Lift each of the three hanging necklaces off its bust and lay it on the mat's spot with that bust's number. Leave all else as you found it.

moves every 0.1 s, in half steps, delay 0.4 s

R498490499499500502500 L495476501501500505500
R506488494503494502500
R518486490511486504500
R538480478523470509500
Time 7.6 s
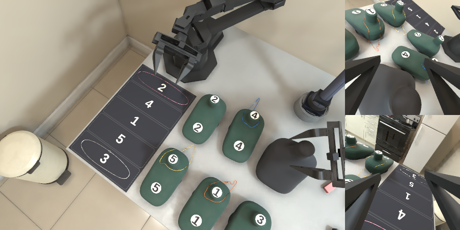C567 R490639343461524411414456526066 L574644285426565517492466594066

R557474471533456515500
R571472465541442522500
R576474466543436530496
R577478468539434537500
R577484471535432539489
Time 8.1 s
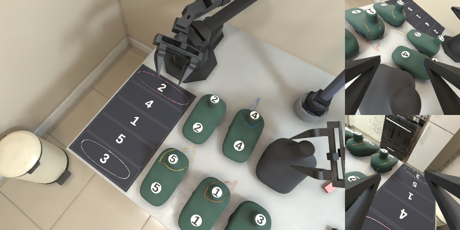C567 R494639341469530410412454515066 L574644285427566517492466594066

R578488474531432542500
R578494478529432542493
R577498480523430544500
R574500481520430544493
R573502483515428546500
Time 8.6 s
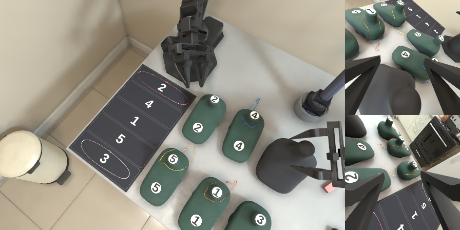C567 R510638335502555416428442461054 L574644285427566517492466594066

R572506484511428548493
R573508487507426548500
R570508488503428546493
R566510490497428545500
R564512489495428544494
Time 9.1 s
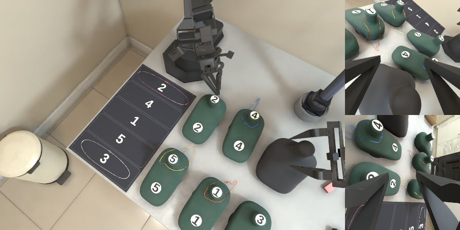C567 R526640331520572433476438426036 L574644285427566517492466594066

R563514491492426542500
R564516489487426541495
R562516490485426538500
R559512491483428537500
R551506488483438529500
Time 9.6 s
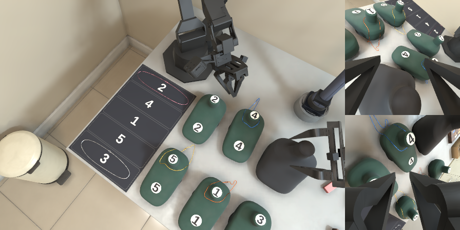C567 R539646330526581448535442427021 L574644285427566517492466594066

R543502486485452521500
R531498486487468513500
R520492486490482506500
hold
hold
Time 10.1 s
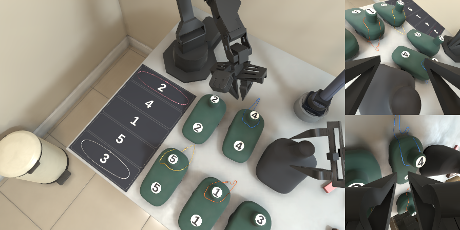C567 R550651330528585456577453457016 L574644285427566517492466594066

R508486491495498497503
R511498493
R517512494494500499500
R522530494492502498500
R522546494494502499500
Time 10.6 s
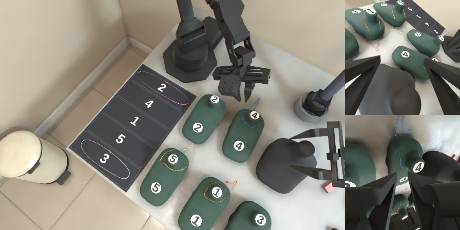C567 R553652329528585456585457470016 L574644285427566517492466594066

R521554492491502499500
R518556490
R518552490494500499500
R517544491
R513534494
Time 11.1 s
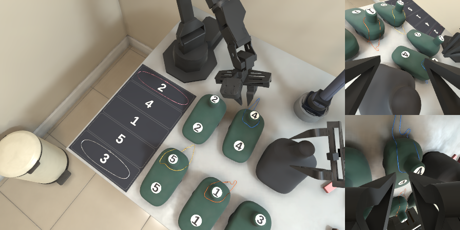C567 R555658328528584453584455469019 L574644285427566517492466594066

R512526495
hold
hold
hold
hold
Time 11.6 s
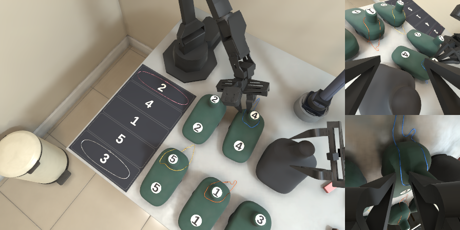C567 R558667326528583451583454469019 L574644285427566517492466594066

hold
hold
R500510504502500501481
hold
hold
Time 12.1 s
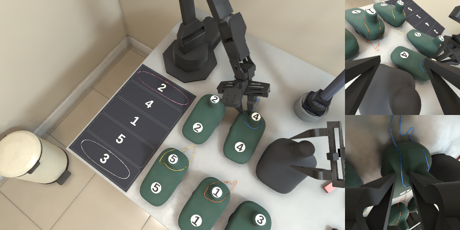C567 R558668326528582450583453470019 L574644285427566517492466594066

hold
hold
hold
hold
hold
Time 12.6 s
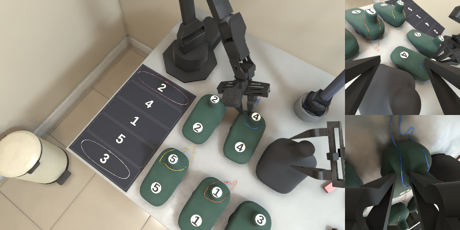C567 R559667325529581449583452471017 L574644285427566517492466594066

R498500503502500501500
R498486503
R498466503500498500500
R500428500497496498500
R505392491491494495500
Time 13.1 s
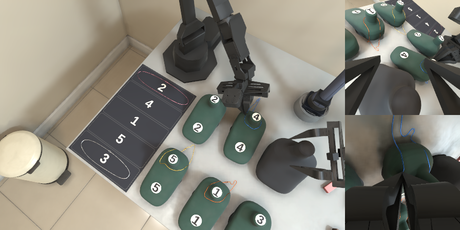C567 R559668326528582450583453471000 L574644285427566517492466594066

R505364487491494492500
R505350484491492492500
R507340481491492492500
R509336480491492492500
R510334478491492492500
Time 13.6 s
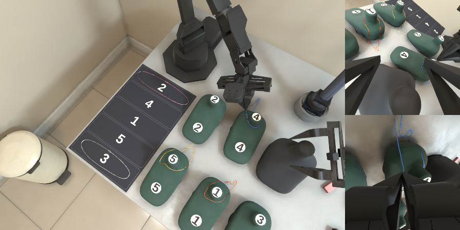C567 R558660327528583452585455473000 L574644285427566517492466594066

R509334477489492491500
R508332479489492491500
R507330481489492491500
R506334482491490492500
R504348481492492493500
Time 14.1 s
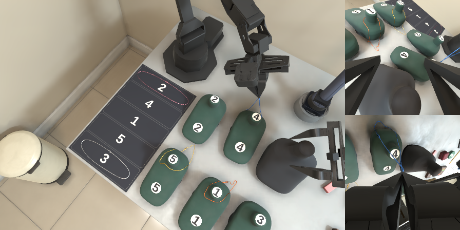C567 R559633324534580451585452480000 L574644285427566517492466594066

R503370483492494493500
R502394485494494494500
R502428489
R500456493495498497500
hold
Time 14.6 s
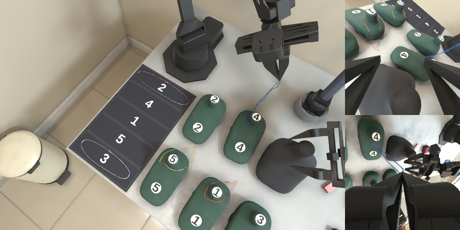C567 R560604321539577450585448487000 L574644285427566517492466594066

R501480498
hold
hold
R480482502496502500500
R456482504494504503500
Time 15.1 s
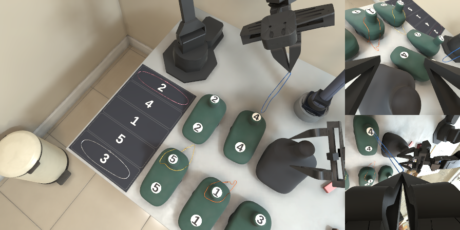C567 R560595320541576450584447489000 L574644285427566517492466594066

R420480506490508508500
R390478510488514512500
R369484514488518516500
R358488516489520519500
R354492516490520522500
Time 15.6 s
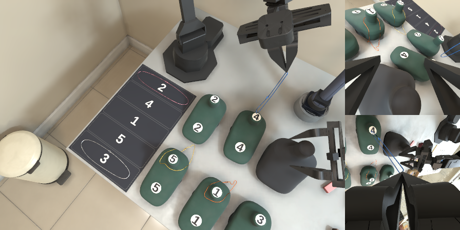C567 R557595320540577449585449489000 L574644285427566517492466594066

R354496516493520524500
R354504516496520523500
R355516517497520521500
R362534521497520517500
R377556523496520514500
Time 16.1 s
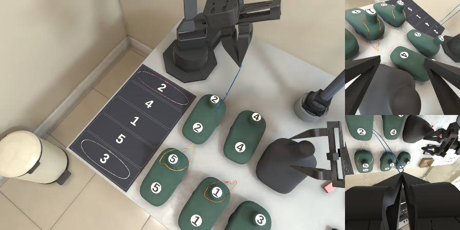C567 R531593322523578441590460482000 L574644285427566517492466594066

R404586525498522508500
R432610525497522505500
R448624530496520502500
R449628535496520502500
R439624541496522500500
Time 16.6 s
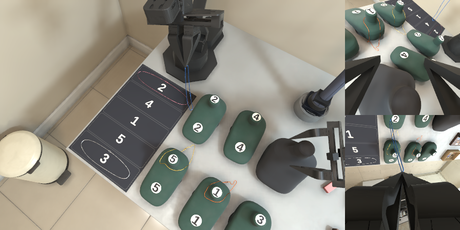C567 R503601326504580439591472470000 L574644285427566517492466594066

R430618545496522500500
R425614549496524500500
R424610550496524500500
R423610552497524501500
R422610554497524501500
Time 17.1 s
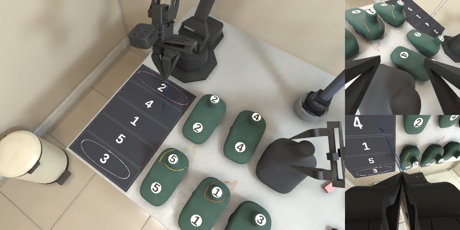C567 R491626333495580440587474458000 L574644285427566517492466594066

R419612555498524499500
R417610554497526498500
R416610555497526498500
R416606555496526500500
R426598551497524498500
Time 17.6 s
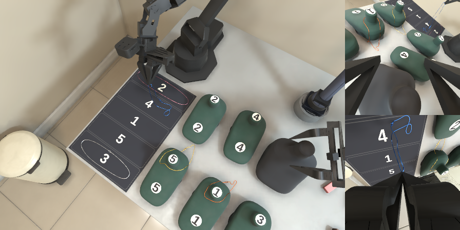C567 R476650344486579441581475446000 L574644285427566517492466594066

R436586546497522498500
R452570534498518499500
R462552524498514499525
R476526514
R486504508
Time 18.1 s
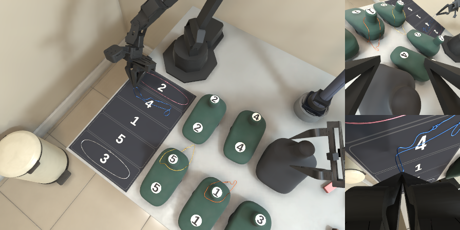C567 R460672355478579443572474436000 L574644285427566517492466594066

hold
hold
hold
hold
hold
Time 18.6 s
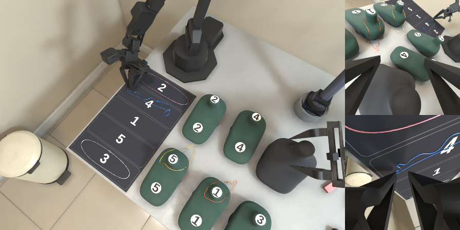C567 R456680359475579444568473432022 L574644285427566517492466594066

hold
R492468493497502501500
R496444486497502498500
R506410474496502495500
R520390458497498494500
R532382438498498492500
R541386422499496490500
R548398410497496489500
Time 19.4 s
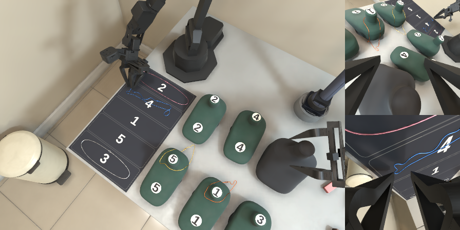C567 R456678359476579444565470430025 L574644285427566517492466594066

R555410402497496489497
R561426397497498489500
R566440392497498489500
R570452388496498491500
R572464385496500491497
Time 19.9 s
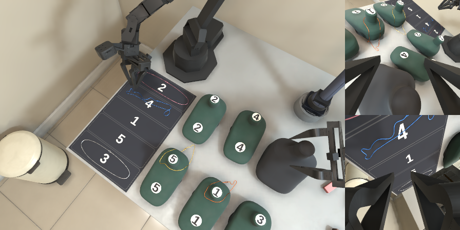C567 R463659347484580443560461430025 L574644285427566517492466594066

R575482380497500489500
R574494379498500487500
R570504381498500487500
R562506386497500489500
R550506404496500491500
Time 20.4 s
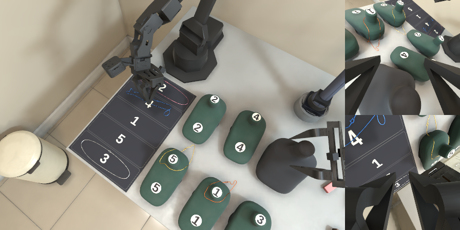C567 R478650326493581442554454429019 L574644285427566517492466594066

R536500426496500495500
R519494451
hold
hold
hold
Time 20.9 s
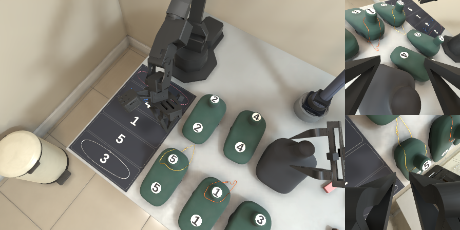C567 R492653305502583444548450428019 L574644285427566517492466594066

R496500486495502501500
R496518484494504503500
R497540482494504503500
R498556483494504503500
R499560481
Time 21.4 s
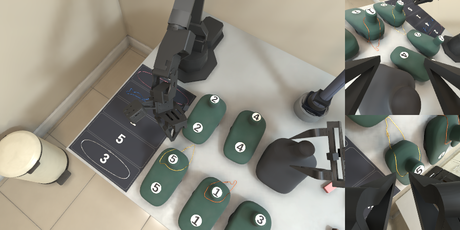C567 R494654300503583444547449428019 L574644285427566517492466594066

R501556482496504502500
R502544485
R504532486
hold
hold
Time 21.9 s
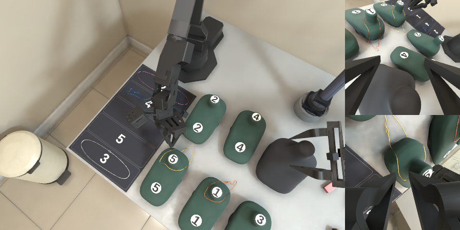C567 R493663298500581442546448428019 L574644285427566517492466594066

hold
hold
hold
hold
R502500497499498502481
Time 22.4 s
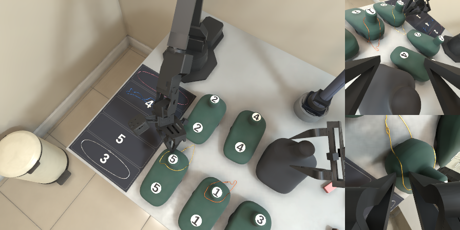C567 R493669296499581441545448428019 L574644285427566517492466594066

hold
hold
hold
R502494497
R501484494497498501500
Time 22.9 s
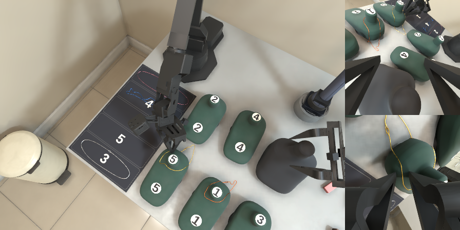C567 R493669296499581441545448428019 L574644285427566517492466594066

R502468492496496502500
R502440492495494501500
R500404488489490503500
R497372485485488505500
R494354483485486505500
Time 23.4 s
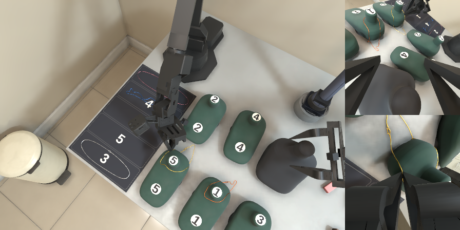C567 R493670296499581442546449427000 L574644285427566517492466594066

R495340481485486505500
R499334478485486505500
R502330478485486505500
R502330478485486505500
R500330479485484505500
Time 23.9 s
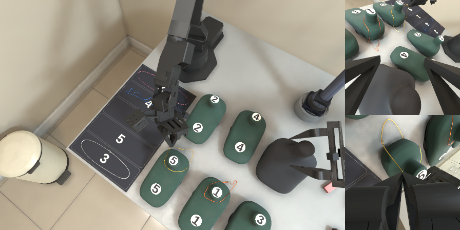C567 R494657296502580441551448432000 L574644285427566517492466594066

R498332480484486504500
R498336480484486504500
R500342479485486505500
R502364480488488505500
R503392483491490504500
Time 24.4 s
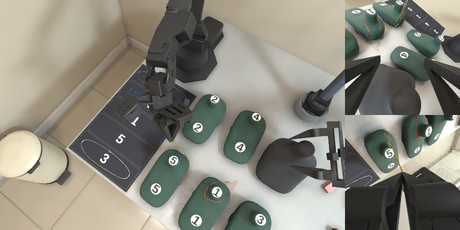C567 R495630292508578437559446440000 L574644285427566517492466594066

R500424488492494502500
hold
R498468496
R497476498495500501500
hold
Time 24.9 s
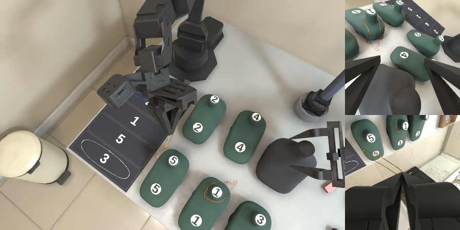C567 R496604288512574434565444449000 L574644285427566517492466594066

hold
hold
R481480501493500508500
R465482505493498517500
R444484509493498528500
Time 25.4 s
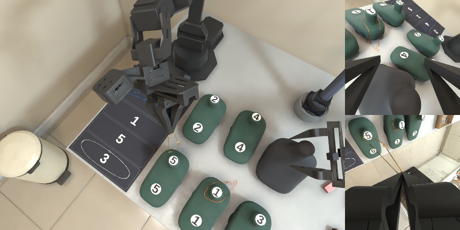C567 R496600288513574434566444451000 L574644285427566517492466594066

R429488514492498537500
R419500520493496544500
R415518527496496546500
R419548531497500537500
R428580532497506524500
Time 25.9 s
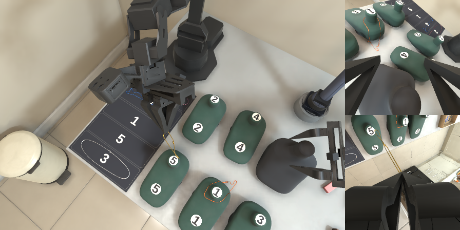C567 R492601288510574433571448452000 L574644285427566517492466594066

R436602534495508513500
R441610537496510507500
R439606545495510504500
R434598549494510503500
R426592554494510503500
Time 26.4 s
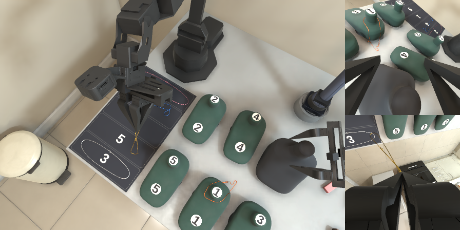C567 R477610292492575434583468454000 L574644285427566517492466594066

R419592559495512501500
R414600559496514500500
R411604557496514500500
R412606555497514501500
R416606555497514501500
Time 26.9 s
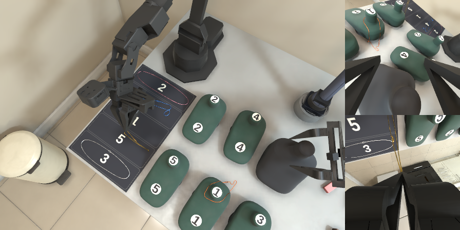C567 R465634301487574434582471450000 L574644285427566517492466594066

R416606555498514499500
R415604554497514498500
R418596552497514498500
R425586549
R442566540498510499500
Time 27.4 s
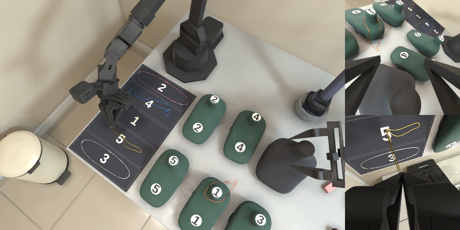C567 R448656313482574435579472446000 L574644285427566517492466594066

R457546530497508501525
R472516516
R482496508
R489486503
hold
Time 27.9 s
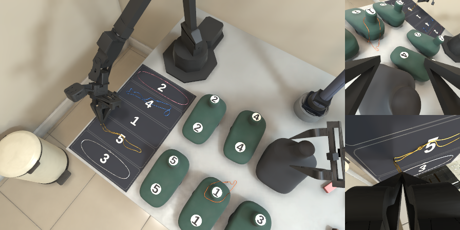C567 R434676323479574436576471441000 L574644285427566517492466594066

hold
hold
hold
hold
R496464495497502501500
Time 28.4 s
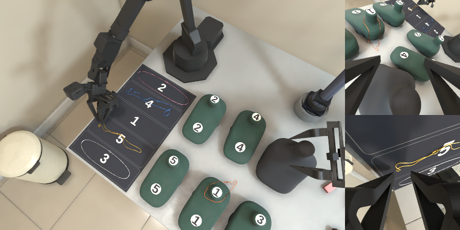C567 R432679326478574436575471440025 L574644285427566517492466594066

R505440491498504499500
R527408478497506501500
R547386463496504502500
R576386450496504502500
R596398447500504500500
R610412447500504500500
R618422446500504500500
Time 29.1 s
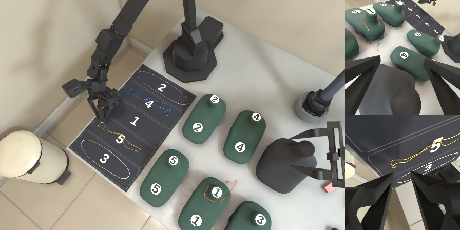C567 R434673325478575437570468437025 L574644285427566517492466594066

R621430444500504500500
R624438443500504500497
R624446443499504502500
R621450444499504502500
R621456441496504502500
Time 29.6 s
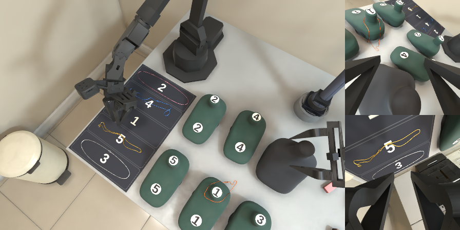C567 R454656314478576439564464433025 L574644285427566517492466594066

R617460434496504502500
R619462428494502503500
R621468428495502501497
R624480427497504501500
R625488425497506498500
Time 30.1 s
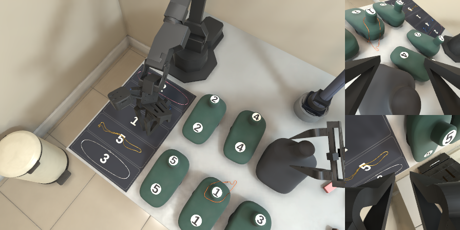C567 R480651303479579442557462427022 L574644285427566517492466594066

R626496423497506498500
R625500425497506498500
R623504429497506498500
R617504434496506495500
R599504447
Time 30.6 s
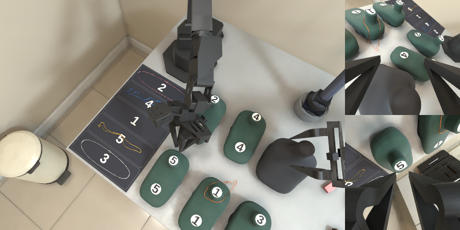C567 R504649290478579443551460424019 L574644285427566517492466594066

R575502458495502497500
R547496472
hold
hold
hold
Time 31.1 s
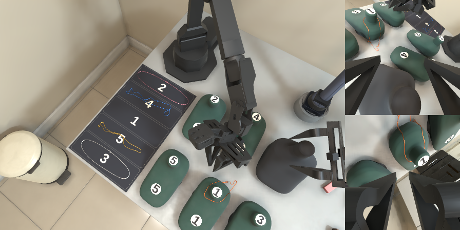C567 R526654279477580445546459421019 L574644285427566517492466594066

R505498487496498500500
R506516485496496502500
R506540482498492503500
R503556483500490504500
R501562482500490504500
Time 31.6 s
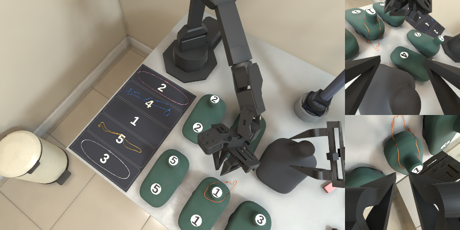C567 R530655277477580445546459421019 L574644285427566517492466594066

R495556481500492504500
R492542482
R493528484
hold
hold
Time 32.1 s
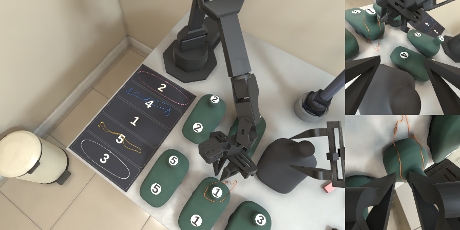C567 R531664275478580444551461423019 L574644285427566517492466594066

hold
hold
hold
hold
R496498495498500499481
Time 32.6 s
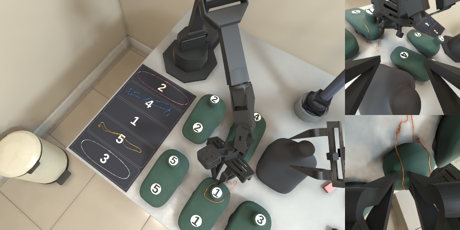C567 R530670273478580444553462424019 L574644285427566517492466594066

hold
hold
hold
R498494496498502499500
hold
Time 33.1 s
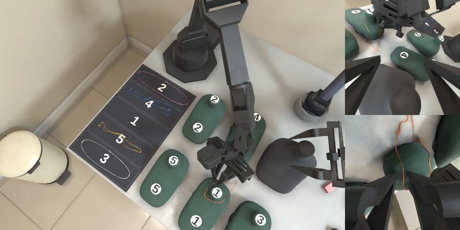C567 R530670273478580444553462425018 L574644285427566517492466594066

R498484496498500499500
R498466496
R496436495496496500500
R494392490488492500500
R496350479482488499500
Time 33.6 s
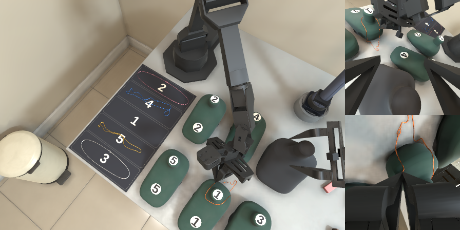C567 R530671272478580444553462425000 L574644285427566517492466594066

R496328475480486498500
R496318472480486498500
R494314471480486498500
R490312469480486498500
R489314471480486498500
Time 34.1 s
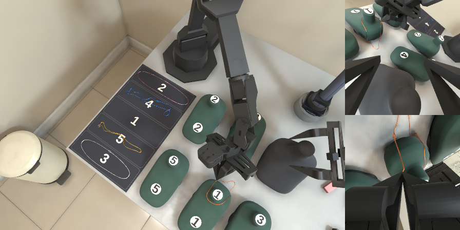C567 R530660273480579443559463428000 L574644285427566517492466594066

R486316473481486496500
R484318476481486496500
R483328481481486496500
R483346485483490497500
R487378490486492496500
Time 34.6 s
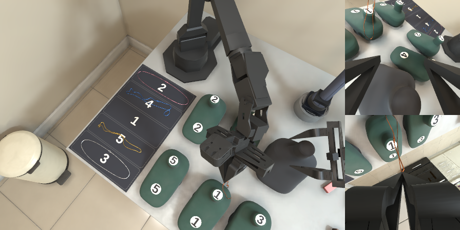C567 R529631268486575436567460438000 L574644285427566517492466594066

R493412496488496497500
hold
hold
hold
hold
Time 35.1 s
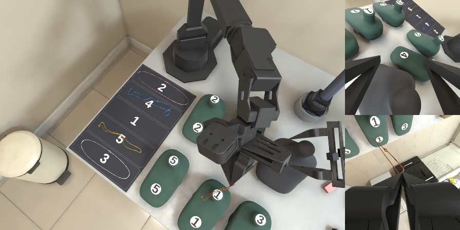C567 R526608264492572431572456446000 L574644285427566517492466594066

hold
R485470514493498500500
R470470531495496501500
R445470558495494504500
R426468579496494507500
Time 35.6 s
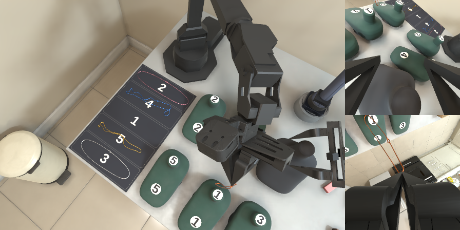C567 R526606264493571430572455447000 L574644285427566517492466594066

R415466596498492508500
R413468604499490509500
R409470611501488510500
R407476615503488511500
R404482613503488511500
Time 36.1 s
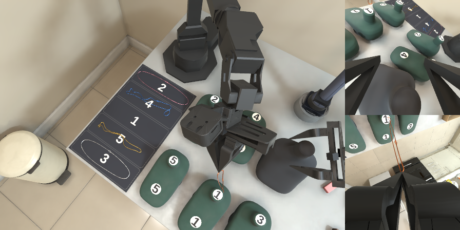C567 R519605272493572431575459449000 L574644285427566517492466594066

R403492610501488510500
R406512605500492507500
R413532600500496507500
R430562584498502503500
R444584564497506501500
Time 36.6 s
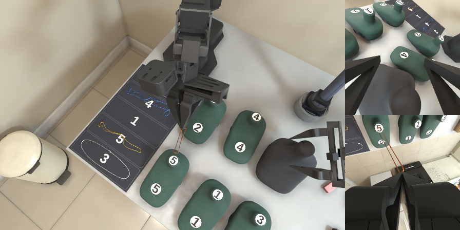C567 R501604293493575434583468455000 L574644285427566517492466594066

R455602545496510500500
R457612537496512500500
R450612542495512501500
R438608550495514501500
R426604554495516501500
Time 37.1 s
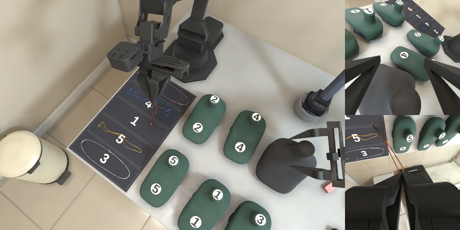C567 R485616310492576436585472456000 L574644285427566517492466594066

R422602554495516501500
R420602553497516501500
R421600556498516499500
R420598557497518498500
R421598560497518498500
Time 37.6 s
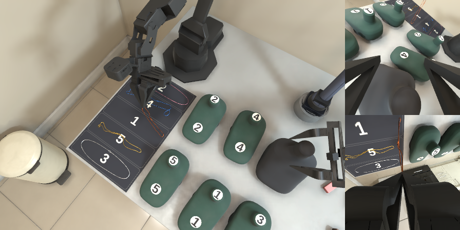C567 R474640320487576436582472451000 L574644285427566517492466594066

R420600557497518498500
R419598555497518498500
R427590550497516498500
R434578545497516498500
R448560537
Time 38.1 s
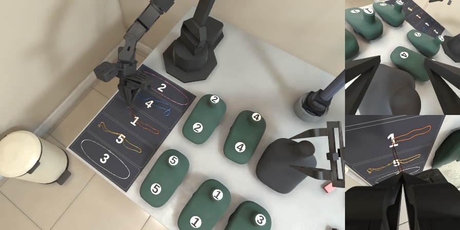C567 R459661332482576437579473445000 L574644285427566517492466594066

R461542526497510498525
R473516514
R481494505
hold
R487484499
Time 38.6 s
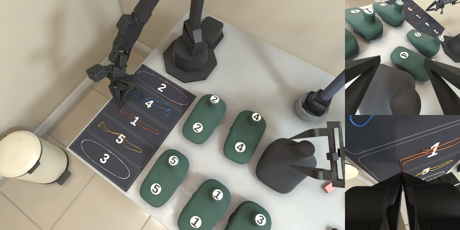C567 R447678341477576439574472439000 L574644285427566517492466594066

hold
hold
hold
hold
R486460496498502503515
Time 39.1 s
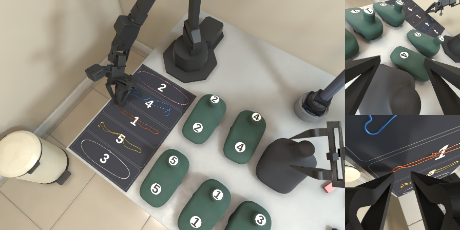C567 R446680343478576439573471438025 L574644285427566517492466594066

R486434496
R490396494
R496368491499498509500
R505352487
R511350481
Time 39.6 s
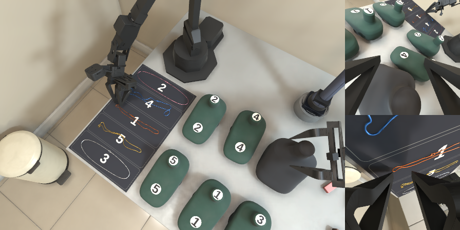C567 R446679343479576439571469437032 L574644285427566517492466594066

R510372483
R506400485
R501434491
R497456494
hold
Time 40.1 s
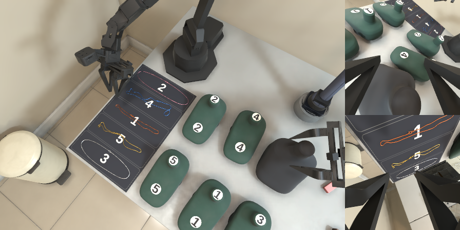C567 R447656341478576439570469436040 L573644285427566517492466594066

hold
hold
hold
hold
hold
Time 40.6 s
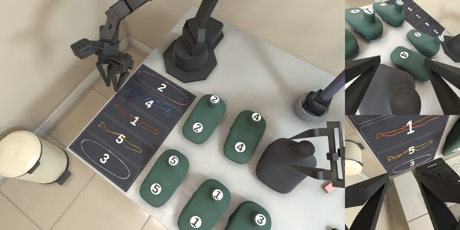C567 R448648340478577439572471437040 L574644285427566517492466594066

hold
hold
hold
hold
hold
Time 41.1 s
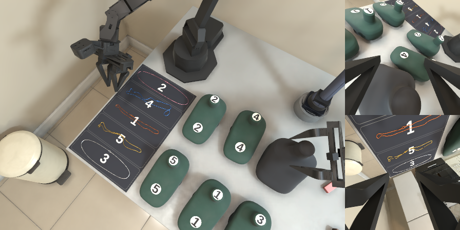C567 R448648340478577440572471437040 L574644285427566517492466594066

hold
hold
hold
hold
R494478494
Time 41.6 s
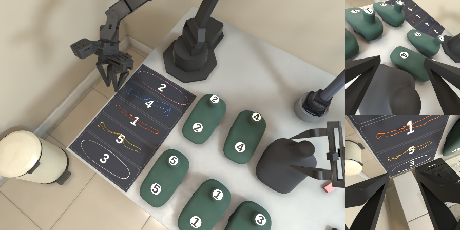C567 R448648340478577439572471437040 L573644285427566517492466594066

hold
hold
hold
hold
hold
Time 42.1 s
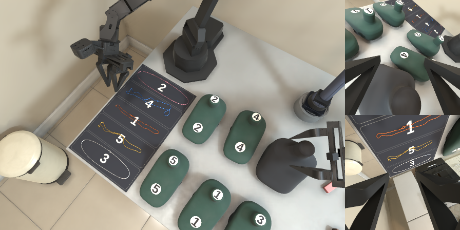C567 R448648340478577439572471437040 L573644285427566517492466594066

hold
hold
hold
hold
hold
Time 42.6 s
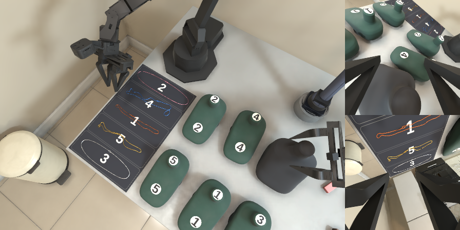C567 R448648340478577439572471437040 L573644285427566517492466594066

hold
hold
hold
hold
hold
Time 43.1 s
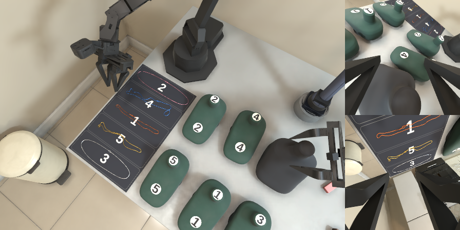C567 R448648340478577439572471437040 L573644285427566517492466594066

hold
hold
hold
hold
hold
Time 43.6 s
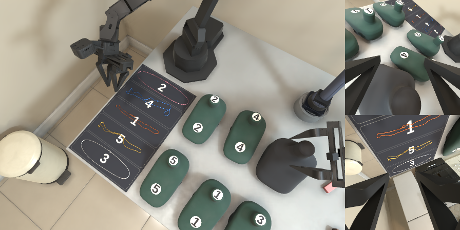C567 R448648340478577439572471437040 L573644285427566517492466594066

hold
hold
hold
hold
hold
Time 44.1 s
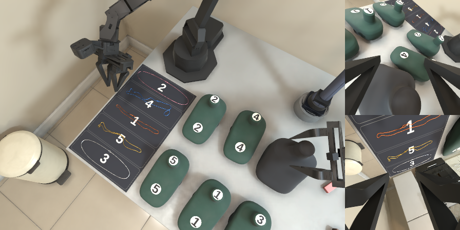C567 R448648340478577439572471437040 L573644285427566517492466594066

hold
hold
hold
hold
hold
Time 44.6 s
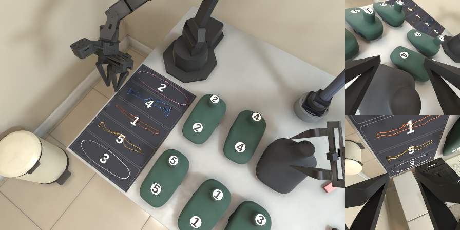C567 R448648340478576439572471437040 L573644285427566517492466594066

hold
hold
hold
hold
hold
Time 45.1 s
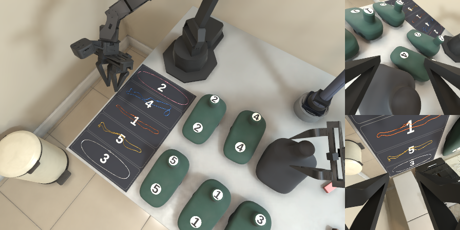C567 R448648340478576439572471437040 L573644285427566517492466594066

hold
hold
hold
hold
hold
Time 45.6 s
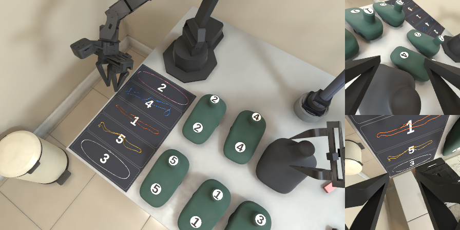C567 R448648340478576439572471437040 L573644285427566517492466594066

done
